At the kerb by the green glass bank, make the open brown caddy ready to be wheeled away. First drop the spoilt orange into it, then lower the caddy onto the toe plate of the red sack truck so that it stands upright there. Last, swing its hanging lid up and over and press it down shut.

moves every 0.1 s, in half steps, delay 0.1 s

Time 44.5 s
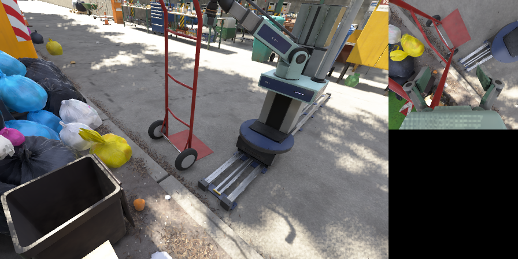C536 R519547547490599508598509515096e547502542

hold
R510508497502498500500
R525522491506498499500
R548542481512494497500
R569562474517492494500
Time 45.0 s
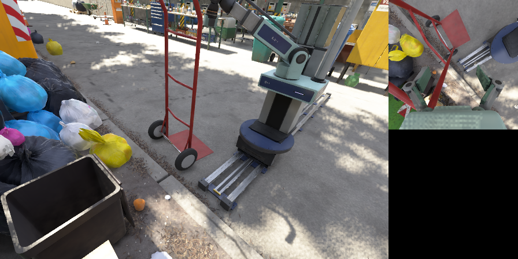C536 R522550546490599511598508517096e550505540

R584578465521486492500
R591590460525484489500
R586598449528478485500
R577602440529474479500
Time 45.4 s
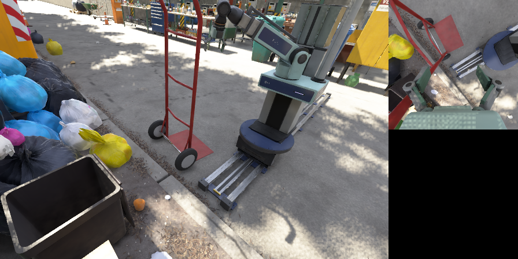C536 R536564539494597523597500526096e562518529

R560604430529468477500
R541606424531466475500
R523608418529462479500
R510610415526458485500
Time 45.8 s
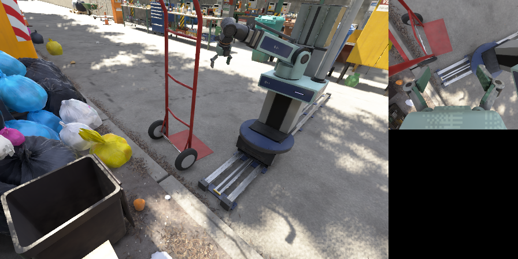C536 R544580529500593538590484540096e567531517

R502610414521454492500
R494612413516450498500
R488612414512448503500
R484612414508446505500
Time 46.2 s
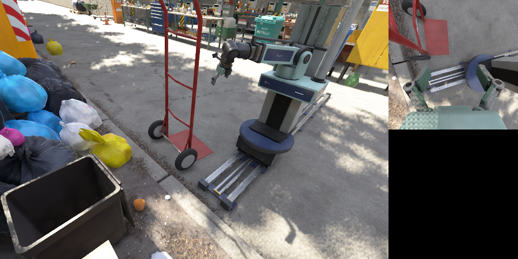C536 R544598515493587549576473559096e570548500

R480612413503446508500
R476610413499444510500
R472612412497444510500
R470610412495444511500
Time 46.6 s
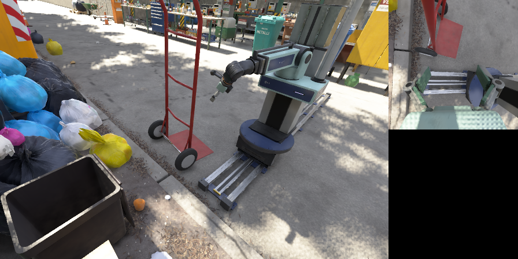C536 R540619499471584545552474582096e577568487

R470612412493446511500
R470610412491446511500
R469610414489448511500
R467610414487448511500
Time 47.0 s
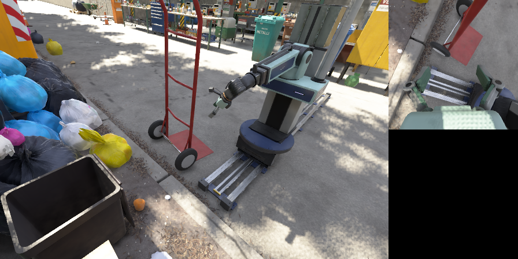C536 R536636486456584532529479593096e579580483

R467612414487450511500
R468612412485450510500
R468610412485452512500
R467610414483452512500
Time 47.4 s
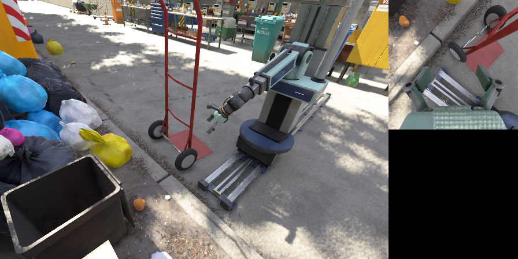C536 R529657469443582509498488599096e580600479

R467608416483454512500
R467606418483456512500
R472594426483462512500
R477576439485470510500
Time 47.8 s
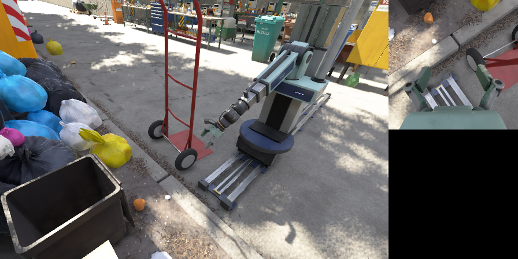C536 R524675455438577486474496596096e576618477

R486552460489480507500
R492526479
hold
hold
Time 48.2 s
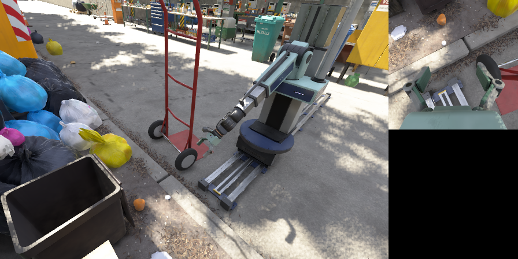C536 R522681450437574477466500594096e575625476

hold
B501500500
B507500500
B518500500
B532500500
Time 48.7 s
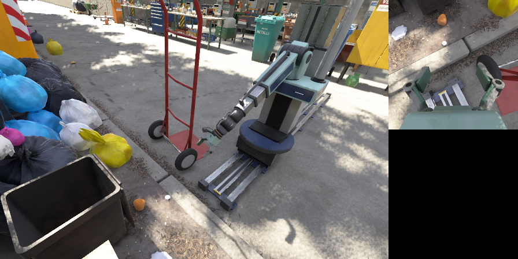C536 R521681449437574477466500594096e572625474

B544500500
B553500499
B560500499
B565500499
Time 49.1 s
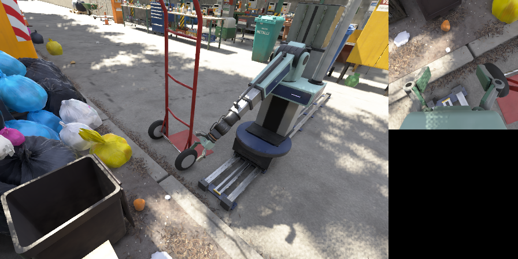C536 R508681436437574477466500594096e558625460

B568500500
B568500500
B565500500
B559500499
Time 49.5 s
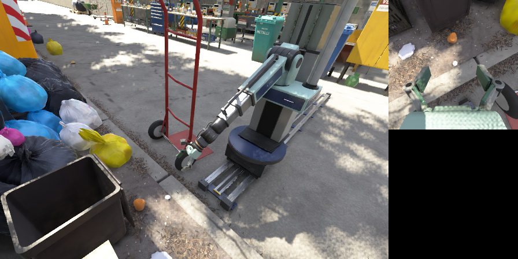C536 R489681416437574477466500594096e538625439

R500500500 B551500499
B541500500
B530500500
B518500500
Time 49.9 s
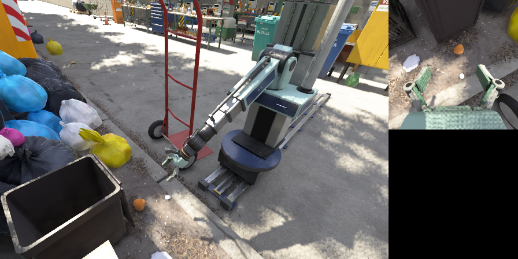C536 R474681401437574477466500594096e526625426

hold
hold
hold
hold
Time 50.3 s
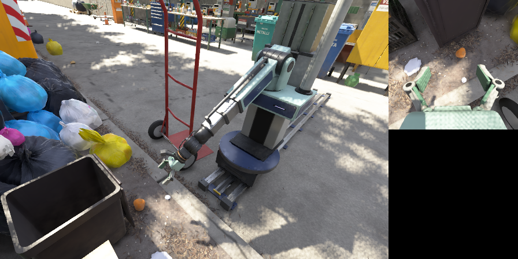C536 R472681399437574477466500594096e525625425

hold
R492516503
R481536508500502500500
R468562515500504498500
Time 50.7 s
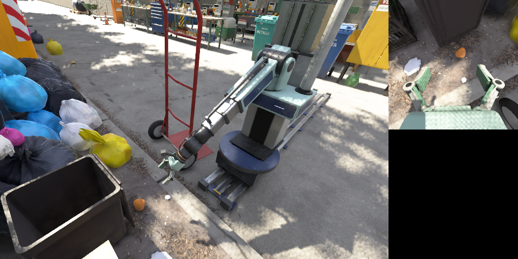C536 R471683400437574477466500594096e524627426

R458582518500506498500
R451596521500506498500
R448604518500506498500
R448608516502504498500
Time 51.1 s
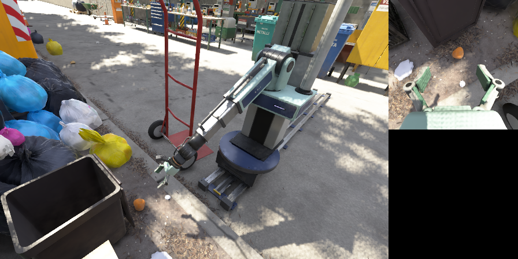C536 R464698403437575479469500595096e516640426

R448610514502504498500
R451608509500504498500
R455602505500504496500
R464588500
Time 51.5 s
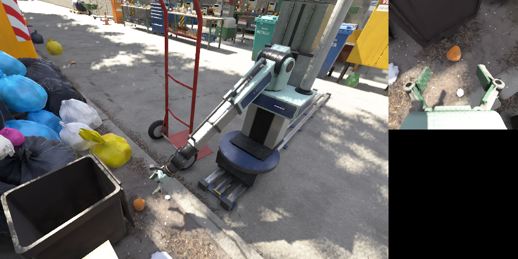C536 R455716404437576481471500596096e507657426

R472570497
R482542498
R492520499
hold
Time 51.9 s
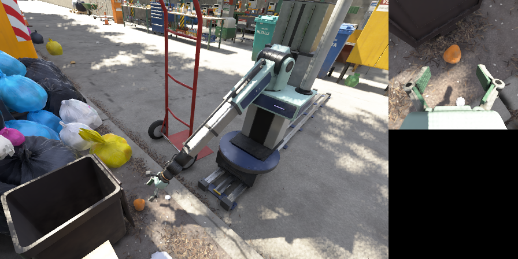C536 R452725404438576482472500596096e503665425

hold
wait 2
R490514497
R479532492
R465554486
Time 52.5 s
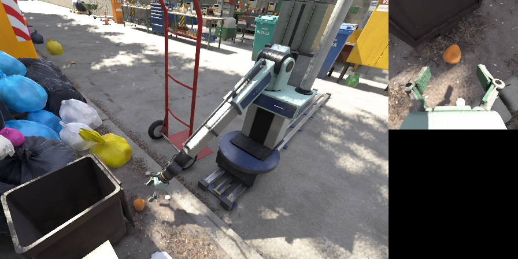C536 R451726404438576482472500596096e503665425

R456566483
R450572482
R449572484500500500497
R453566485
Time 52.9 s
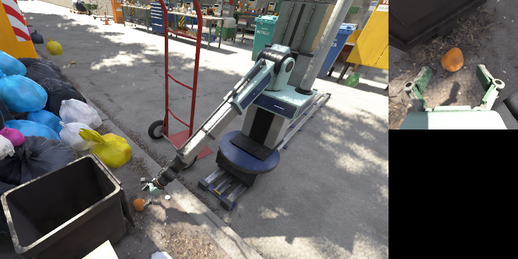C536 R443738401438576482472500596096e494678421

R461558488500500500496
R469544491
R479532494
R486518496
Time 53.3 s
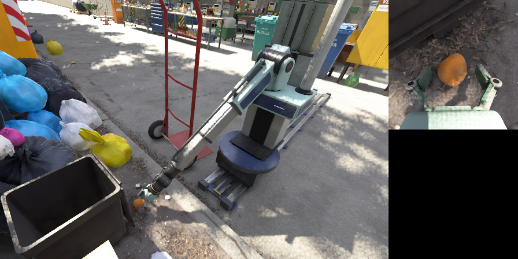C536 R437747399438576482472500596092e488686419

hold
hold
R500500500500500500466
hold
hold
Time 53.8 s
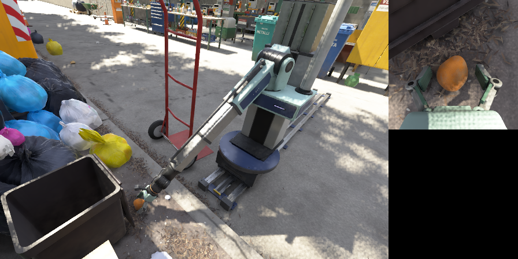C536 R436748399438576482472500596092e487687419

hold
hold
hold
R500502500
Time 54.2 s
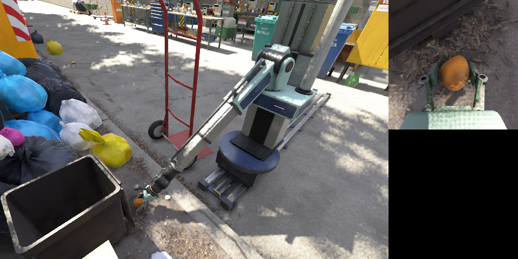C536 R436748399438576482472500596062e487687419

hold
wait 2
R502488500
R504470502498502500500
R506436503498504502500
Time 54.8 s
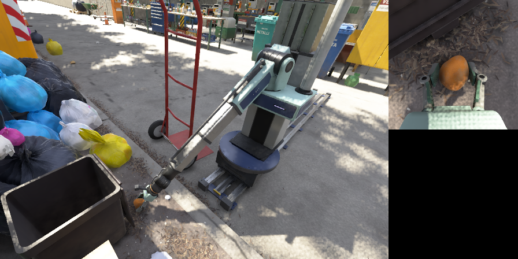C536 R436746399438576482472500596061e487686419

R506408505496506504500
R506382505494508503500
R504368504491508505500
R502360504491508505500
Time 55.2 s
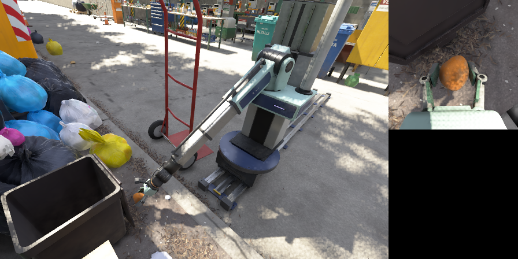C536 R437729400436575482476503597061e490670420

R500358504491508505500
R496358504491508507500
R494358503491508507500
R492358503491508509500
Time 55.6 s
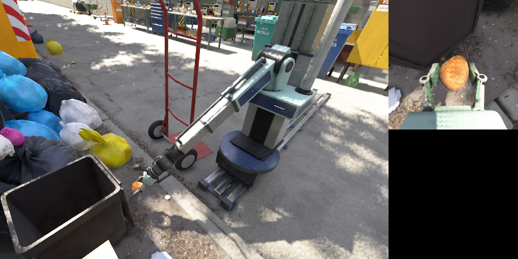C536 R437705400433572481480507598061e493650422

R490358503489508507500
R488360501489508509500
R484358496487508509500
R481360494489506509500
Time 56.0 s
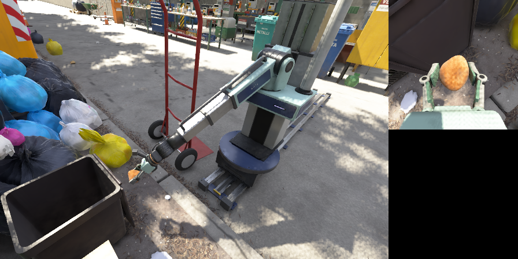C536 R435685401430568480484512598061e494636423

R475360491487506509500
R469362487487506509500
R462366480485508508500
R451374467485506508500
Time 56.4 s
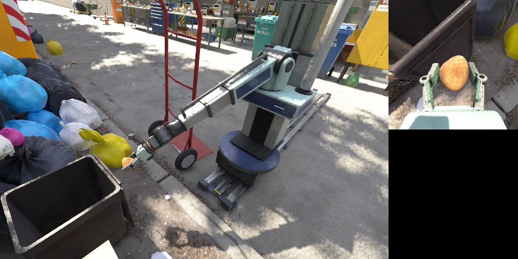C536 R430659398425563478487519597061e493613423

R439386455485506506500
R422410439487504505500
R410436426488504503500
R401470415490504499500
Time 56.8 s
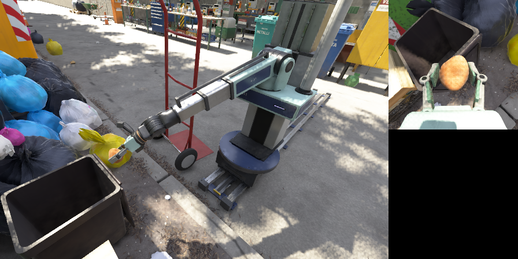C536 R419642389423559475490526596061e483601416

R399502411490504495500
R401532413493502491500
R405554415495502489500
R408570422497502488500
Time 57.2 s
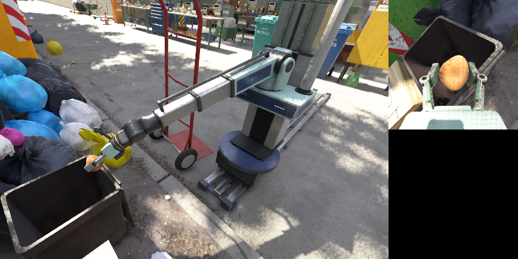C536 R404644376425561474492531595061e470602405

R413580426498502486500
R417588431498502486500
R423594435498502486500
R426600440498504486500
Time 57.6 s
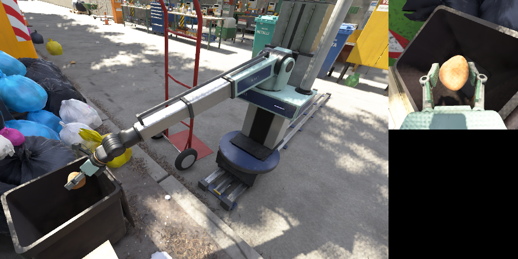C536 R388659362430567474497533594061e448614390

R428602444500504484500
R437598451500504486500
R448588460500502486500
R465566474499502490500
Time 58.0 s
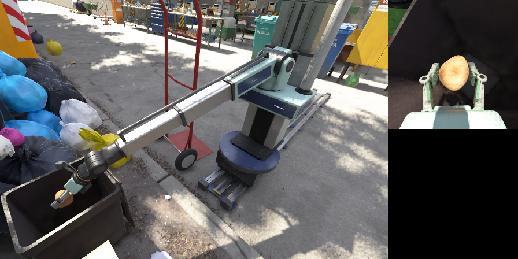C536 R378674355435572476501533594061e436624382

R476542483499502494523
R487522493
R494510497500500498500
hold
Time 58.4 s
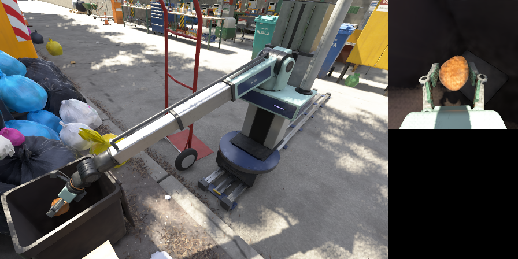C536 R374682352437574476503534594067e430631378

hold
hold
hold
hold
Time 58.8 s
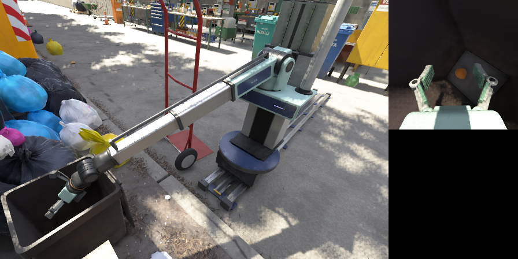C536 R374682352438574476503533594084e429631378

hold
hold
hold
hold
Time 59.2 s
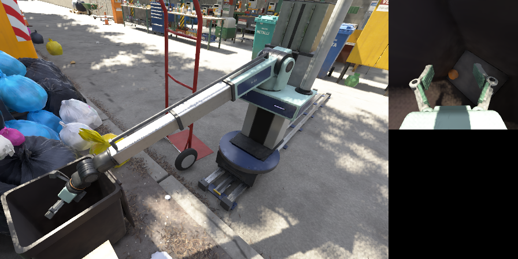C536 R374682352438574476503533594084e429631378

R508482505498504496500
R517464512497508490500
R532436524496514481500
R542418535497520475500
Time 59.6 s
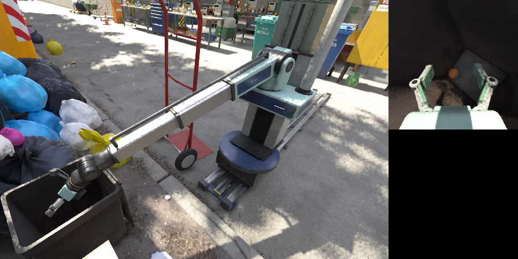C536 R375678353439576477507534594084e430629378

R554408544497524472500
R561406553497524470495
R566408559497524470500
R571412564496524467491
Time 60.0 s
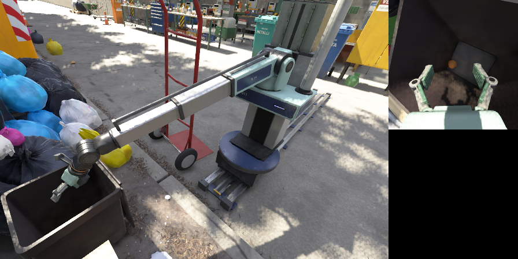C536 R385662362451586483526533591084e434607384

R577420569496526467500
R579426573496526465497
R582438579496526465500
R586448582494526463497
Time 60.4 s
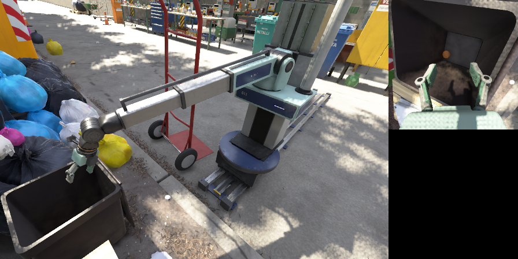C536 R398649374466593487545528584072e439591393

R586462582494526463500
R582472577494524465500
R567482566495520471500
R551490550496514479500
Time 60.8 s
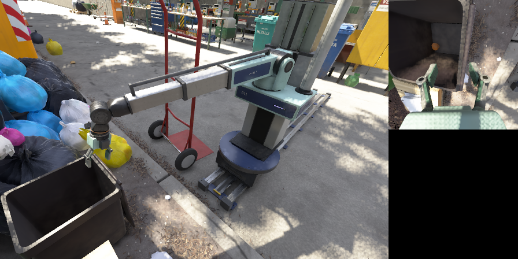C536 R412643387483598487562521576069e444584406

R529494527499508488500
R513498513
hold
R500500502500500498500
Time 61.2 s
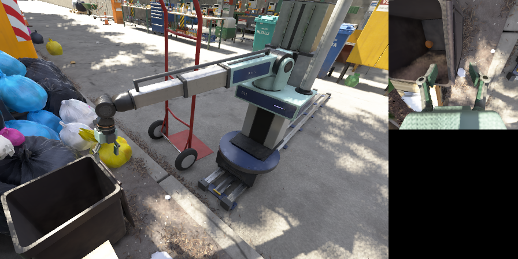C536 R416642390488598487565518574069e445583409

hold
hold
hold
R498520496
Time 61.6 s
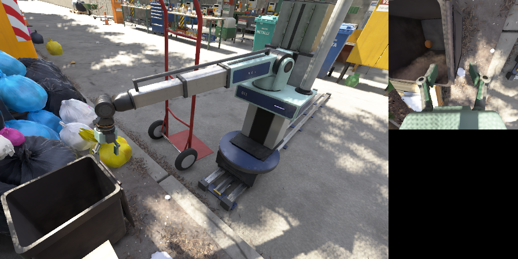C536 R416642391489598487565517574069e444583409

R495544493500500500497
R491574491
R489594489500500500496
R487602487
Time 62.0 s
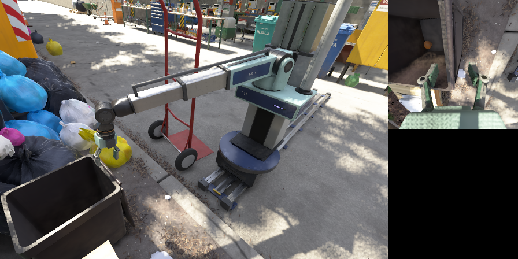C536 R415652389489599487565517574065e443592408

R487602487500500500491
R487598487
R491592489500500500493
R491576491
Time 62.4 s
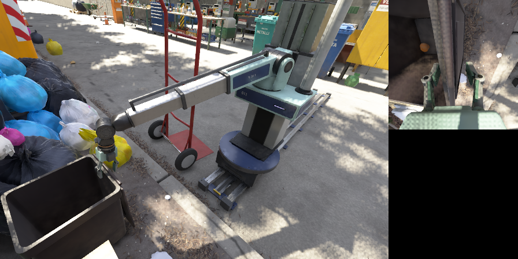C536 R412669387489599487565517574049e440607405

R495558493
R496534496
hold
hold
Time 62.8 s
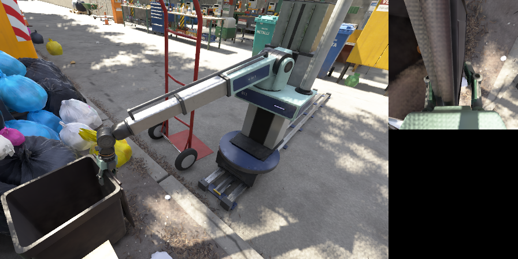C536 R412677386489598487565517574049e440614405

R500500500500500500460
R500500500500500500460
R500500500500500500460
hold
R502500502500500502467
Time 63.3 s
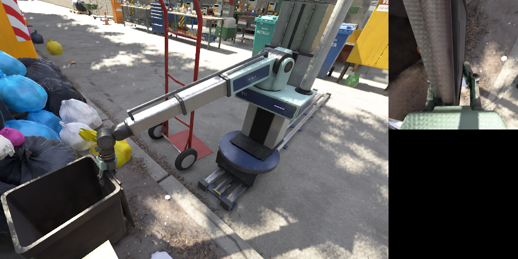C536 R412677386489599488566516574025e439614404

hold
hold
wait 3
R502488502
R502472502
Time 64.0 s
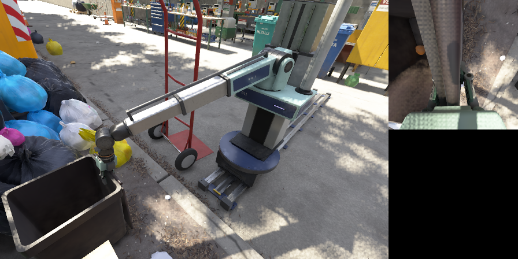C536 R412677386490599489566515574024e439613404

R502448500
R498418498
R494388497
R496360500
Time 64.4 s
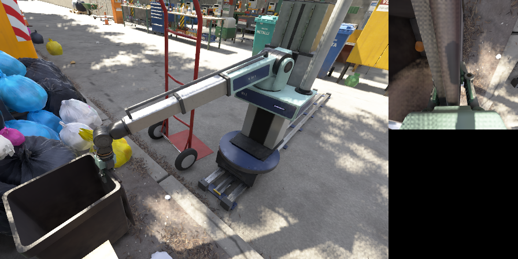C536 R412670386493599493566510574026e438605402

R507346495487504513500
R531346493485510512500
R566366489485520512500
R594386486487530513500
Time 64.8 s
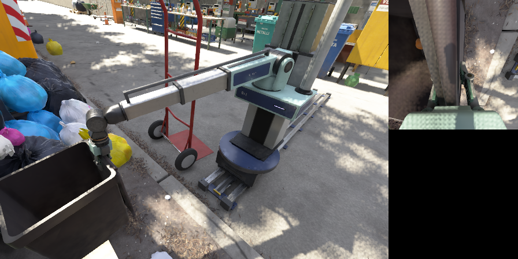C536 R414648386493600493569510572025e442585402

R615404482489538513500
R623418479491542513500
R625432475491544513500
R626444471491546513500
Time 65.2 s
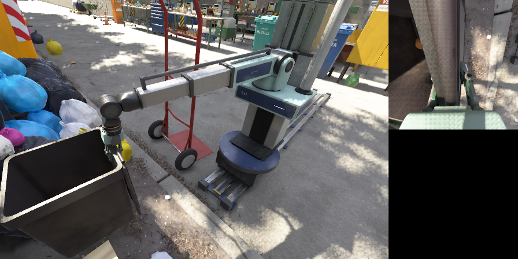C536 R430635384491599495582510557025e457575399

R624454469490546515500
R626464467492546515500
R625470463494546515500
R625476459494546515500
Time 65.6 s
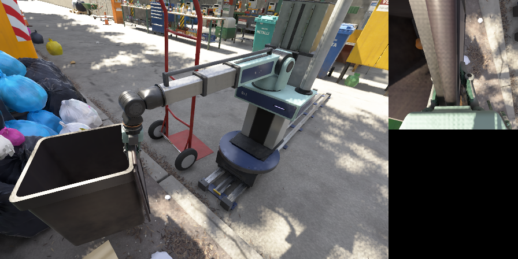C536 R454628378490599498595511528025e482569393

R623482457494546515500
R626486455496546516500
R624488451498546516500
R626490449500546516500
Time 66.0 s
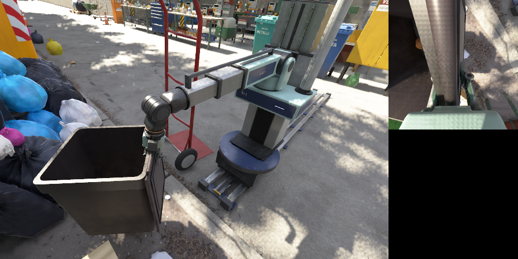C536 R475627370489599500599511499025e501568387

R624494447502546516500
R626496447502546514500
R626498447504546515500
R624498447504546515500
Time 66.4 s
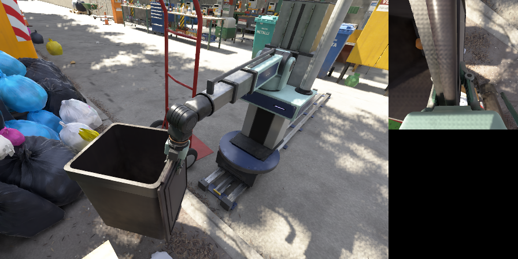C536 R496628361490599503595511471025e519569378

R620498447506544515500
R614498450506542515500
R601498457509536513500
R584498465509530513500
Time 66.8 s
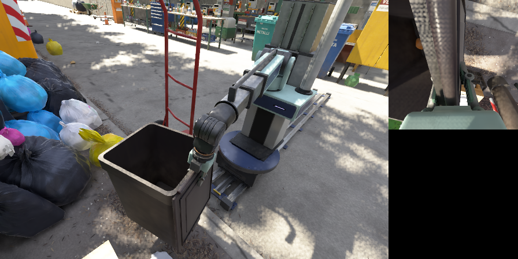C536 R516629352491599506584511446025e536570370

R563496475511522513500
R542494482511514513500
R523490492
R510490497
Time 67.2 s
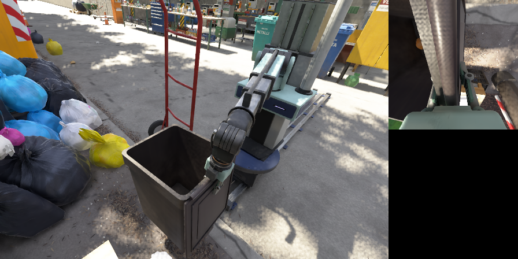C536 R526630348492600506576510435025e542571367

hold
hold
R500488502516500518500
R500488502518500520500
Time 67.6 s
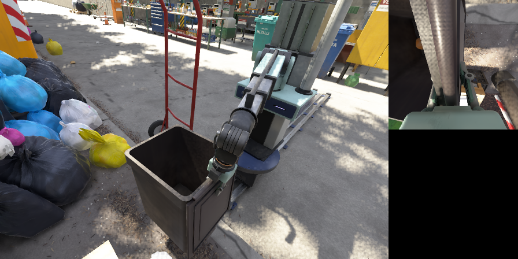C536 R527630347492600506575510435025e543571366

R500488502518500520500
R500490502516500518500
R500490502514500516500
hold
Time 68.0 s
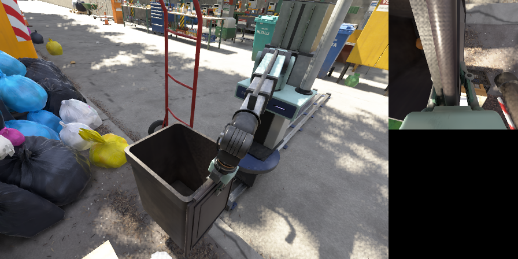C536 R527630347489599510575515435025e545571364

R498488504514500516500
R500488502
R500488500512500515500
R500488500512500515500
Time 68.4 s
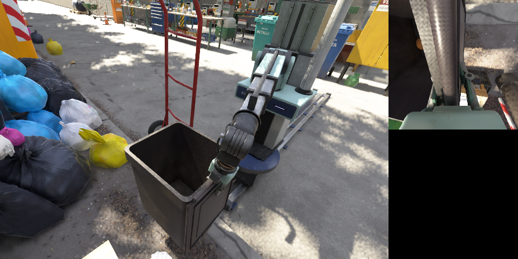C536 R527630347488599511575516435025e545571364

hold
hold
hold
R500490502
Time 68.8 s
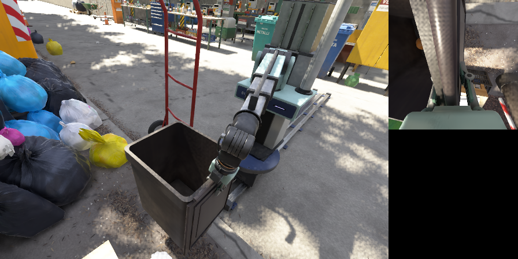C536 R527630347487599511574517435025e545571363

hold
R499490506
hold
hold
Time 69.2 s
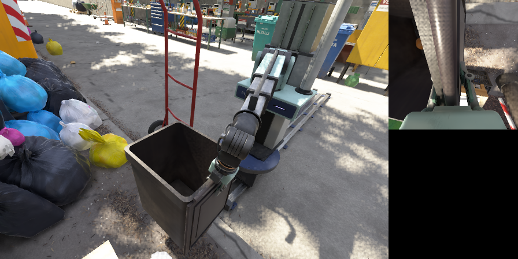C536 R527630347487599511574517435025e545571364

hold
hold
B498500500
B494500499
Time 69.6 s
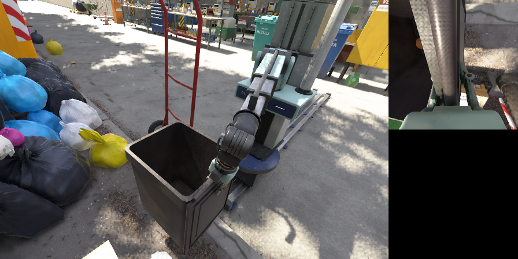C536 R527630348487599511574517435025e545571364

B489500499
B483500498
R502488502514500516500 B477500497
B471500496
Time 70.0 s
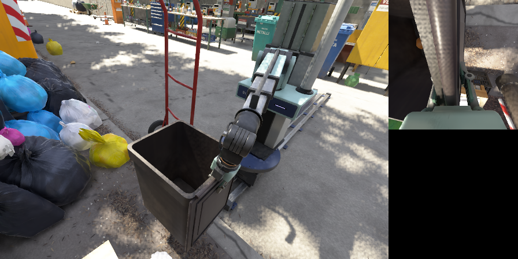C536 R530630352487599511574517435025e549571369

B465500496
B460500496
B455499495
B450499494
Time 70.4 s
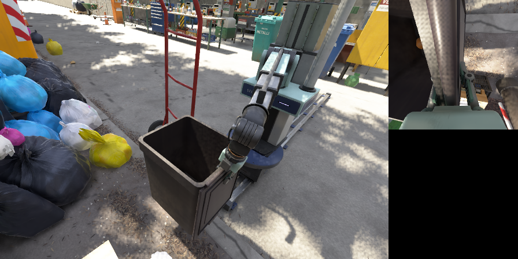C536 R539630363487598512573518434025e559571381

B445499494
B441498493
B438498493
B434498492
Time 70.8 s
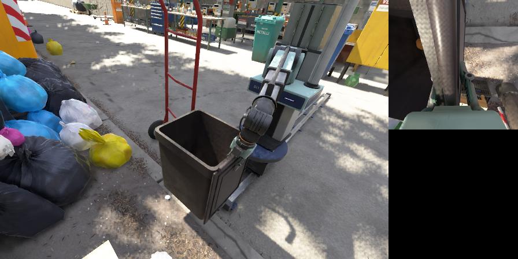C536 R550630379487598512572518433025e569571395

B431497492
B428497492
B426496492
B425495491
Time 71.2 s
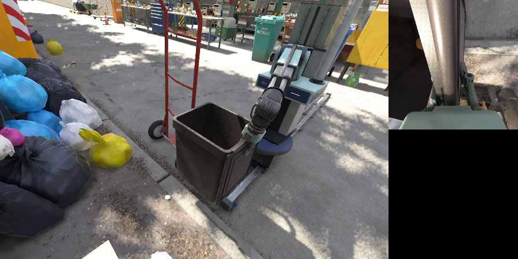C536 R566630402487598512571518432025e586571417

B424495491
B423495491
B422494491
B422494491
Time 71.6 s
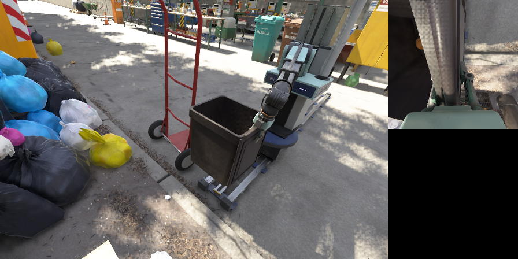C536 R587630431488598513569518430025e609571448

B423493491
B424492491
B426492491
B428493492
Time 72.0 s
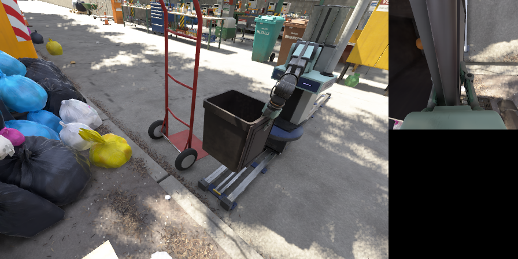C536 R605630457488598513567518428025e627571473

B431492492
B434492492
B437492492
B440492493
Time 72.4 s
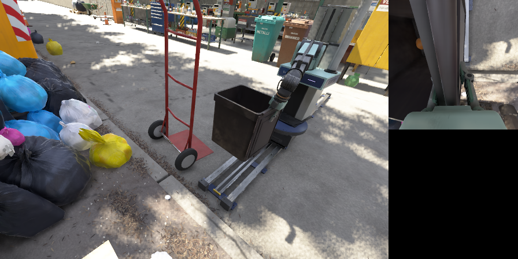C536 R622630479489598513565518426025e644571495

B444492494
B449493494
B454493495
B460494495
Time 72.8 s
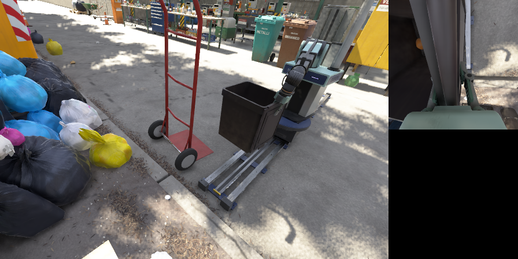C536 R635630498489598514564518425025e657571513

B465494496
B470495496
B475496497
B481497498
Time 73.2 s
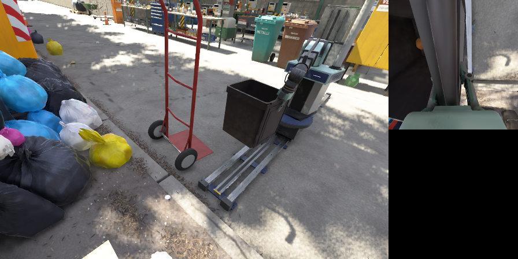C536 R643630510489598514563518424025e665571523

B487498499
B493499499
hold
hold
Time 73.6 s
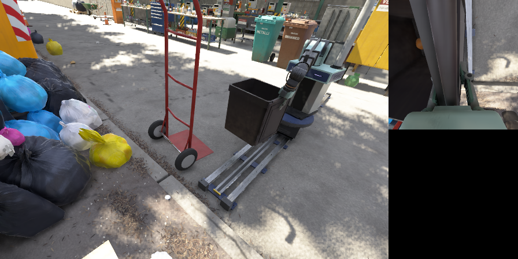C536 R646630513489598514562518424025e667571526

hold
hold
hold
R492490502
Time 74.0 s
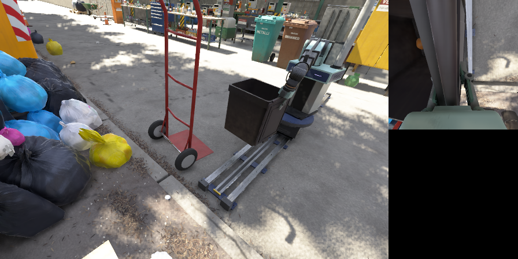C536 R646630513489598514563518424025e667571526

R480494507
R461500512
R445504519
R425508526515498513500
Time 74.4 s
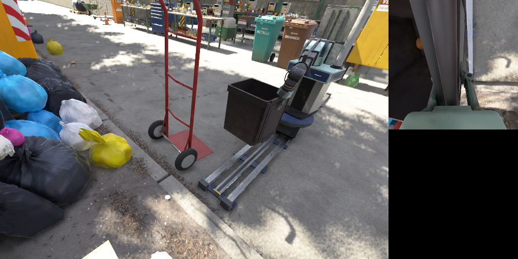C536 R642631514489598513563517424025e662573527

R410514533
R394518540
R382522543
R376524545
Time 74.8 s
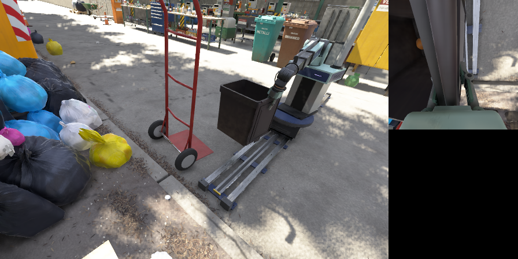C536 R627635519489599513564517425025e648577531

R376526545
R376526545
R376528545515498513500
R376530545
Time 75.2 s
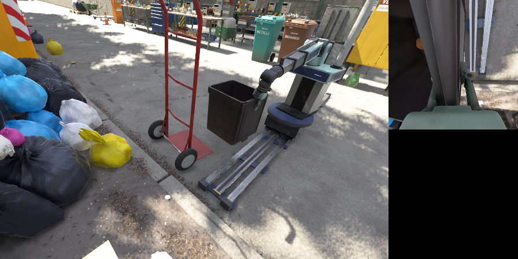C536 R609641526489599513564517425025e633581535

R376534543
R378536543
R380538543
R382544543517500513500
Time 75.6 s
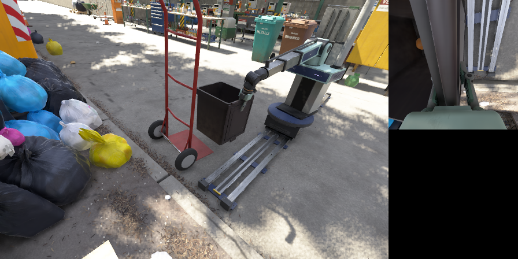C536 R588648533489599513564517425025e614588540

R386550543517498513500
R390558541
R396566540
R408576535
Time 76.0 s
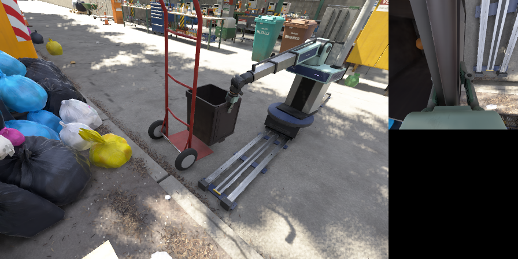C536 R566660540489598513565517426025e592600546

R420584531515500513500
R437586514
R452584497
R465576484
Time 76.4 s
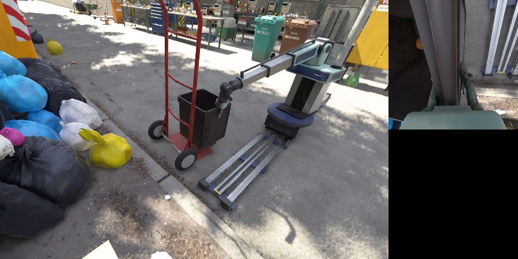C536 R554674545488598513565518427025e582611549

R475566481
R483552487
R490538493
R496518496
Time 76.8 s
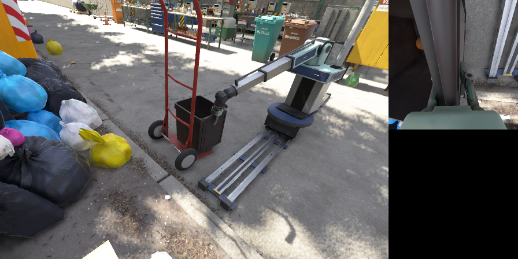C536 R548690542488598513566517427025e576626546

hold
hold
R502488502513498511500
hold
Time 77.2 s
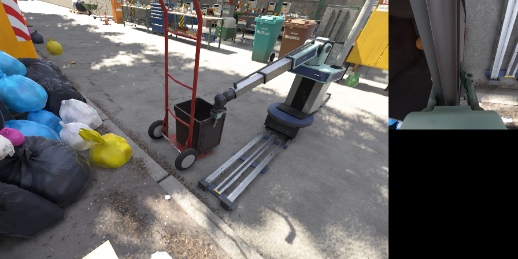C536 R548692541488598514565518426025e576628545

hold
hold
R500498502498500498533
hold
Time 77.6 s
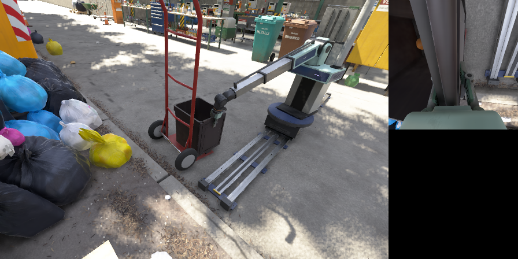C536 R548692541488598513566518427025e575627546

hold
R502500500506500504500
hold
hold
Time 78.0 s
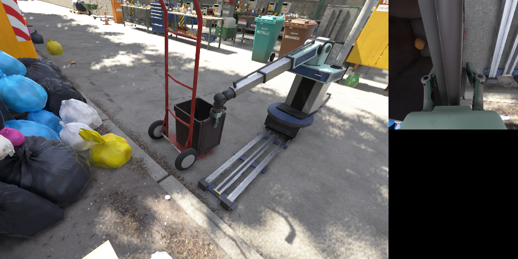C536 R548692541489599512566516427060e575627546

R502490500
R506468496
R508436492
R509404485
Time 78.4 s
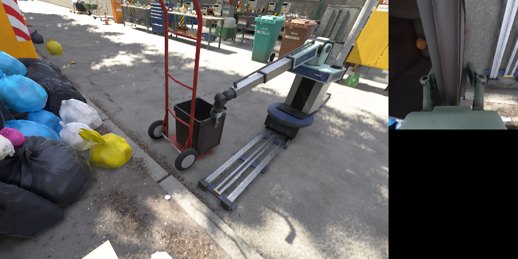C536 R548689541489598513566517427060e576624545

R517384485498498500500
R533378490490492503500
R560394500478482505500
R593426513463470510500
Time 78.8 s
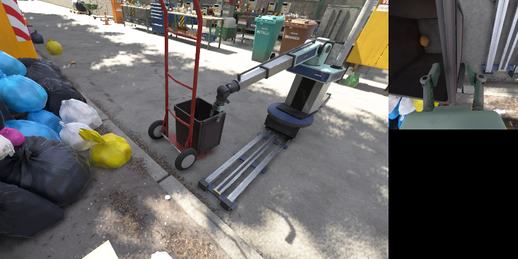C536 R551673539488599511567517427060e579610544

R619466521453464511496
R632506522449464511500
R630538522450470509491
R620562525454478509500
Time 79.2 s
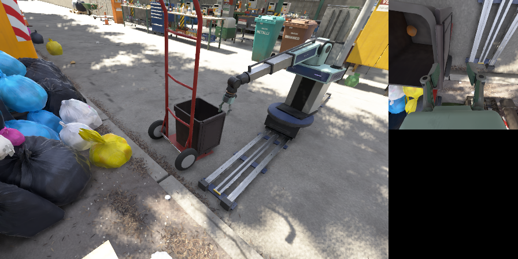C536 R571665542483597482580503440051e605605566

R606582534456486507495
R591596541460494506500
R567606552464502506495
R546612563468510506500
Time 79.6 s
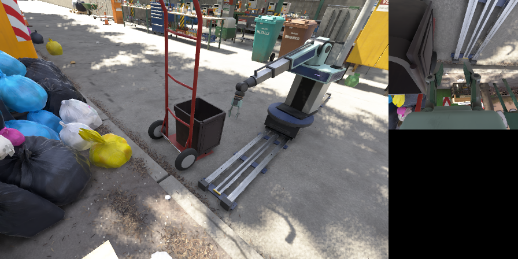C536 R587677547482590459584493447046e618616580

R522616573472516508496
R504618576474520508500
R488620575479524509500
R476620572482526509500
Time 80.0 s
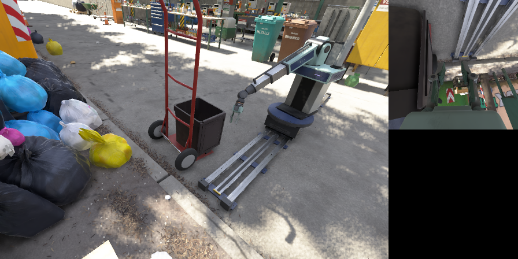C536 R593696558474580446581487443036e627637596

R470620562487528511500
R467618550491526513500
R468604536495522510500
R473582522496516508500
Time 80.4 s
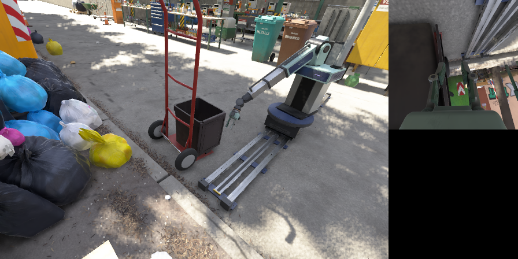C536 R588716568461573443572486432036e629659606

R481552511498512506500
R490528505
hold
hold
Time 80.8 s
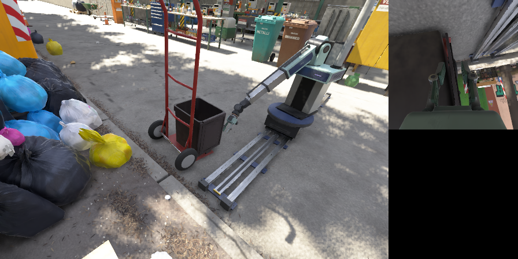C536 R584727571454570446567488427036e628671607

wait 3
R500498498
R500498496
hold
hold
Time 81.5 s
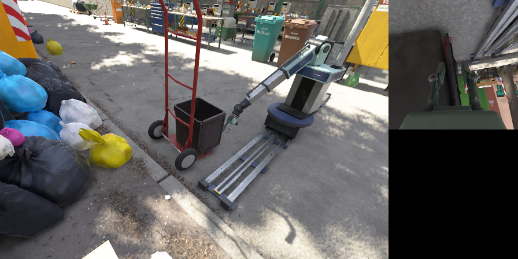C536 R584727571454570446567488427036e628671607

hold
R496516496
R492532494
R485552489
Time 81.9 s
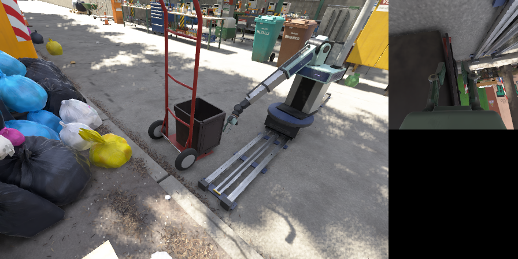C536 R584729570454570446567488427036e628672606

R481558485
R475554477
R470540474
R470524474
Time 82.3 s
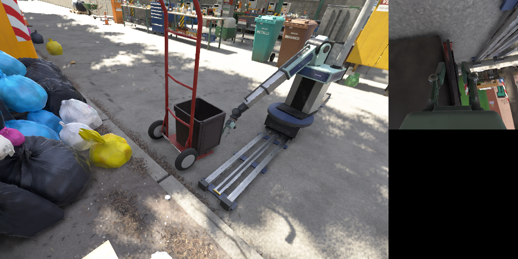C536 R580738567454570446567488427036e624681603

R477512479
R485506487
hold
hold
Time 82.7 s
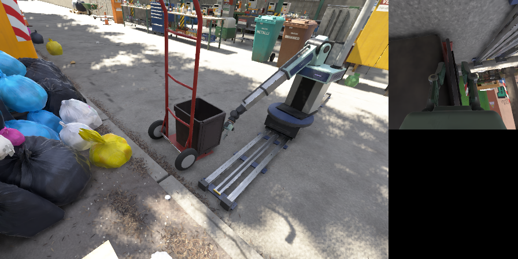C536 R577740564454570446567488427036e621683601

R500500500500498500487
hold
hold
hold
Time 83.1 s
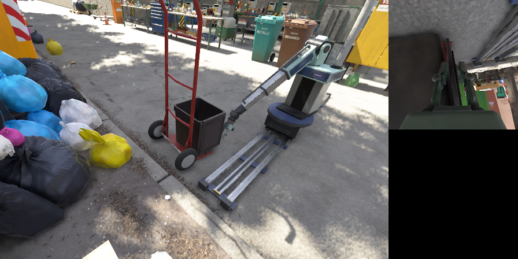C536 R577740564454570446568488427023e620683601

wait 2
R504498496498502498500
R509496489496502496500
R517490477492502492500
R524486465485502489500
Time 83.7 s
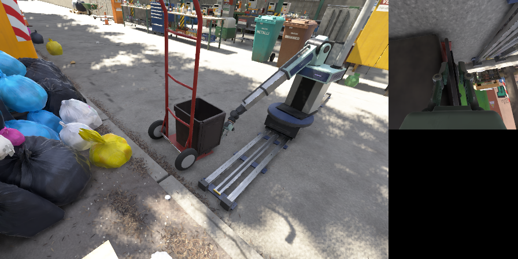C536 R578739563455570444567485427023e621682600

R533474442477502483500
R544462425469504478500
R553448415462504472500
R561438414458506468500
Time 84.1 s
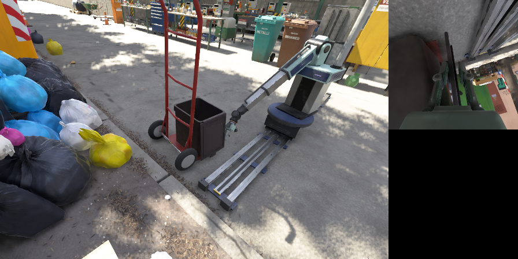C536 R584734552461565435562466429023e624680596

R565428420456506467497
R564422426456506467500
R558416434456506465500
R553412439456506465500
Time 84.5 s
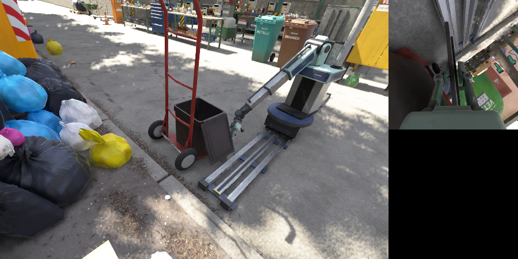C536 R595721539471554421550439439020e629674591

R547408447456506465500
R543406453454506465500
R538404460454506465500
R532404464456506465500
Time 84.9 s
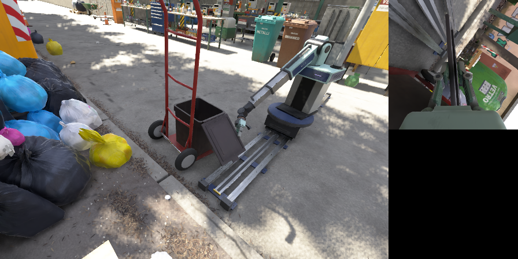C536 R603706531477538410533416456020e633668590

R526402470456506465500
R523400477456506465500
R517398483456506465500
R513398487458506464500
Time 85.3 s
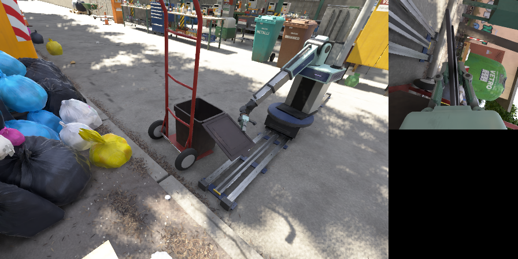C536 R607690526479519404513403478020e636662589

R508398494458506462500
R502400498458506462500
R496400506458506462500
R493402510458506462500
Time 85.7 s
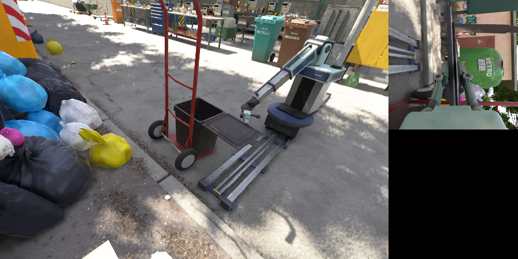C536 R608673526478501402491400502020e638657590

R487402517458506462500
R483404521458506462500
R478406527458506462500
R472410532458506462500
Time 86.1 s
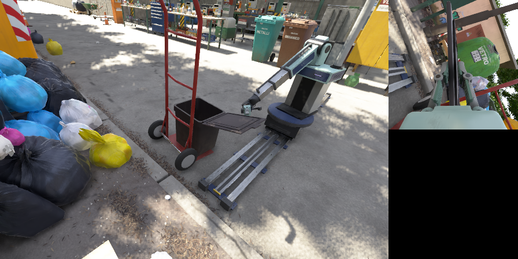C536 R605657529473483405470408525020e639651591

R468414538460504462500
R462418542460504460500
R459422547460504460500
R455426551460504460500
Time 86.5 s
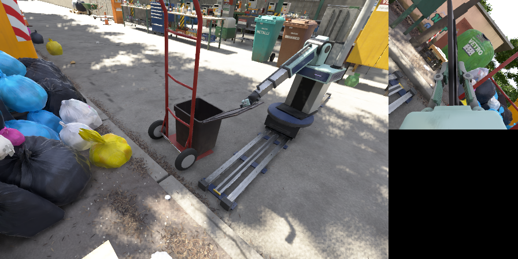C536 R600644535466470411453423543020e638647593

R451434557460504460500
R447440561460504460500
R444446565460504460500
R442452568462504460500
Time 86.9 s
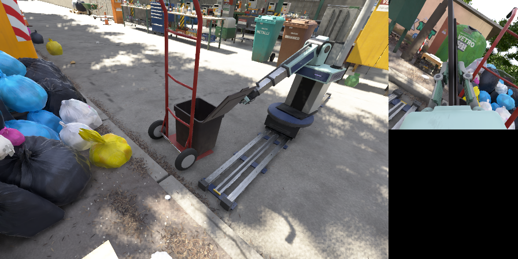C536 R591632545455459421438451561020e636641598

R438458572461504458500
R436466574461502458500
R434476576459502458500
R430484578459502458503
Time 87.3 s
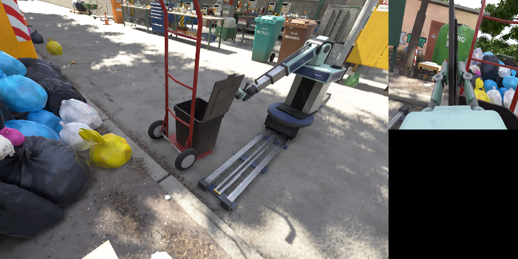C536 R580626557443455431430482569020e632638603

R429492580462502460500
R427498582462500460500
R427508582462500460500
R427516584459500458500
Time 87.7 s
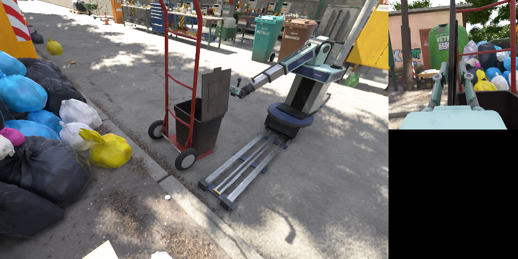C536 R568625571433455441430514570023e627637610

R425528585459500458500
R425536587459500458500
R425546585460498460500
R425556587460498460503
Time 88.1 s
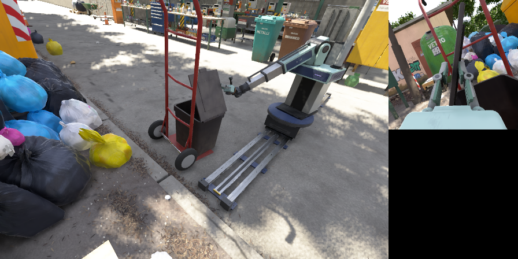C536 R555630585423460451437546562023e620640617

R425568585460498462500
R425578583460498462504
R428586578460498464500
R434590572462498466500
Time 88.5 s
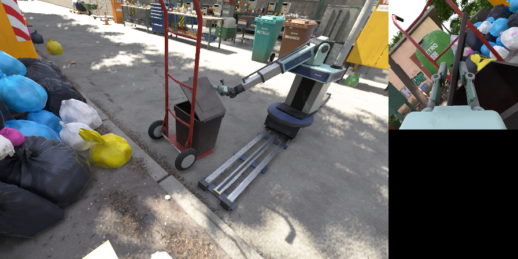C536 R543643599415467458449572547027e612648625

R445592561466498470500
R455588551470498474500
R464582540475500477500
R472570536479500481504
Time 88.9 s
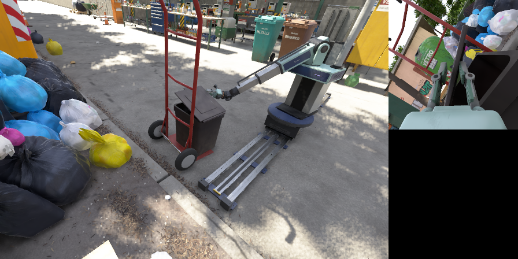C536 R534658608411474462461586532027e605658631

R494552534485500487500
R516532537490500493506
R537514542
R543502542
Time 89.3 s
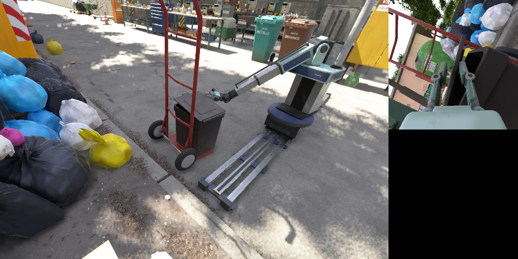C536 R535665614410477464466591525027e607663636

R534498530
hold
hold
hold
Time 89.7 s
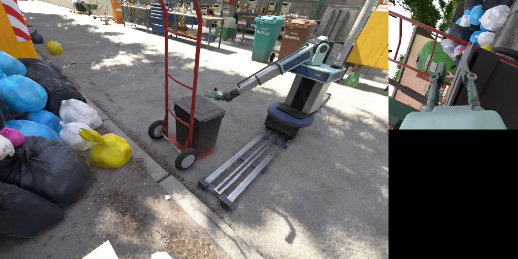C536 R539665618410477464466591525033e611663639

hold
hold
hold
hold
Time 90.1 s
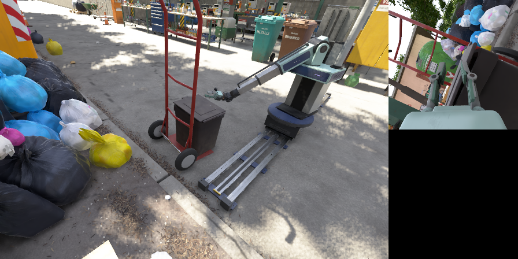C536 R539665618410477464466591525033e611663639

hold
hold
R496482496510492497500
R490464493522484497500
R477442485538474494500
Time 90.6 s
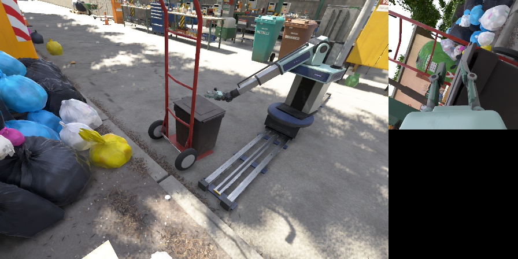C536 R539664618410477463466591526033e611662639

R467434476550466493489
R454438471562464490500
R446446467568464490481
R440460463572468492500
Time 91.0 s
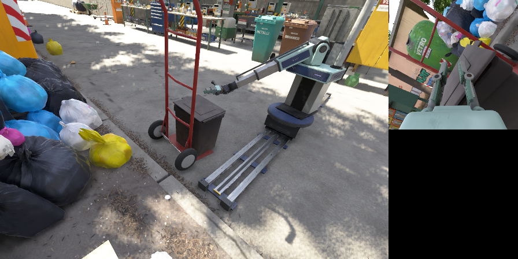C536 R534654614417492444464583542022e603646646

R434470462574472492494
R430482460576476494500
R425492458578478495495
R423504458578482497500
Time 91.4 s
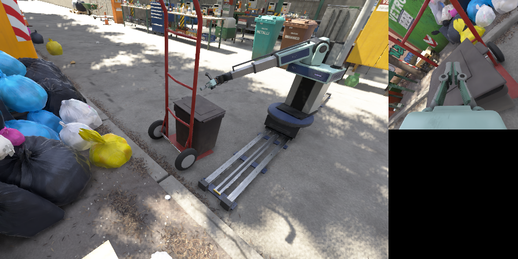C536 R522648607429526434457559569000e584622643

R421514459578484499500
R421526459578486501500
R423538458574488504500
R436548466562492504500
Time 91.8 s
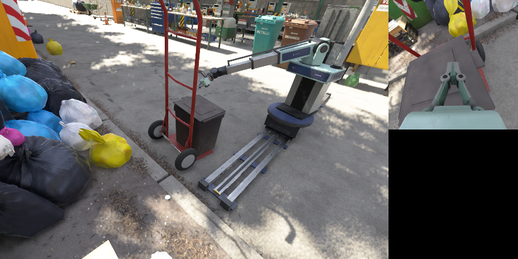C536 R509651600435553446450524583000e568613630

R450554475546494505500
R473558488528496504500
R488558495
R498550498
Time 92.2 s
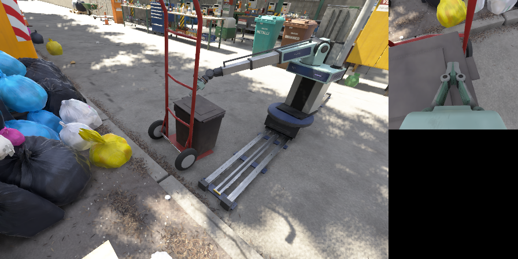C536 R501660596435564458446501584000e562617622

R500542500
R502534500
R500530500
R500528500
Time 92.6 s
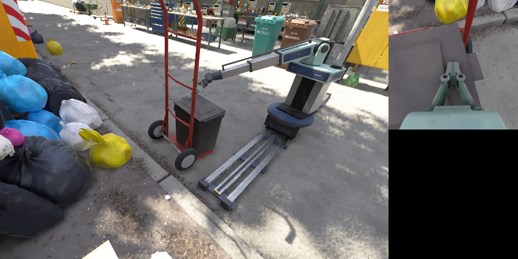C536 R501666596435564459446500584000e562622622

R500528500
R500514500
hold
hold
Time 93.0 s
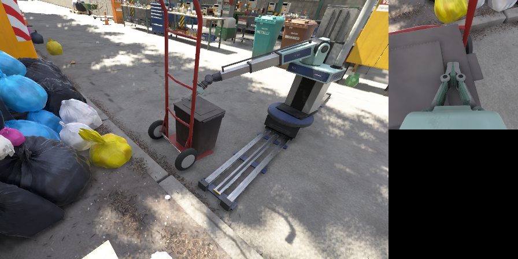C536 R501668596435564459446500584000e562624622

R502492500
R506470502502500498510
R523438509502500498508
R545414517500500498536
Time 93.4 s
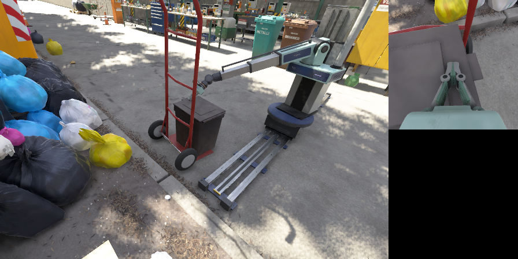C536 R502666596435564459446500584000e563620622

R572410528
R592416535500500500540
R605420540500500500524
R607424542500500500519
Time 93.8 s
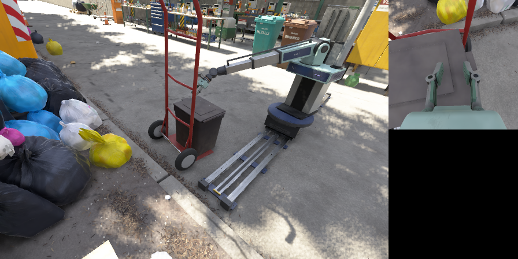C536 R511654600436565459446500584056e572610625

R600432538
R586442533500500500511
R564456524
R543470518
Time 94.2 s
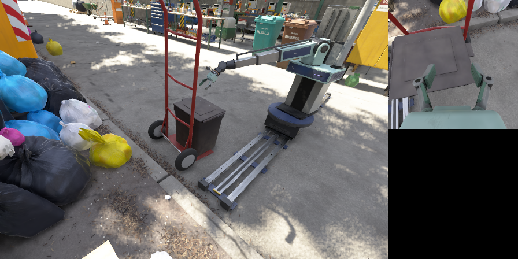C536 R530641607435564459446500584080e592597632

R523484509
hold
hold
hold
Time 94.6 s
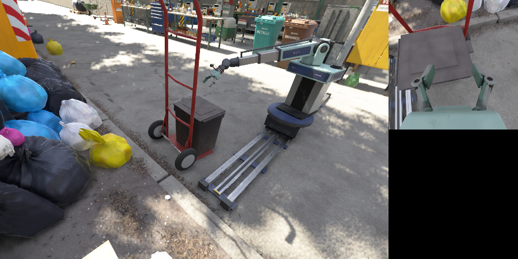C536 R534638608435564459446500584080e595595633

hold
hold
hold
hold
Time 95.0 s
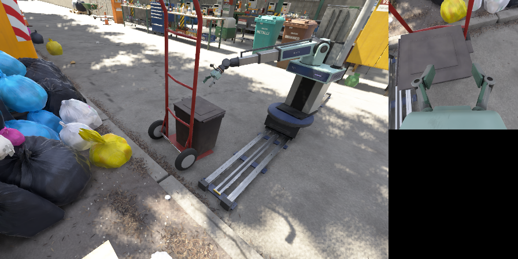C536 R534638608435564459446500584080e595595633

hold
hold
hold
hold
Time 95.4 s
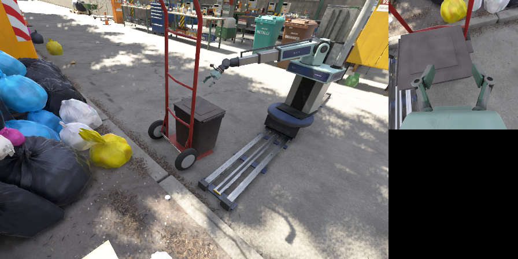C536 R534638608435564459446500584080e595595633

done
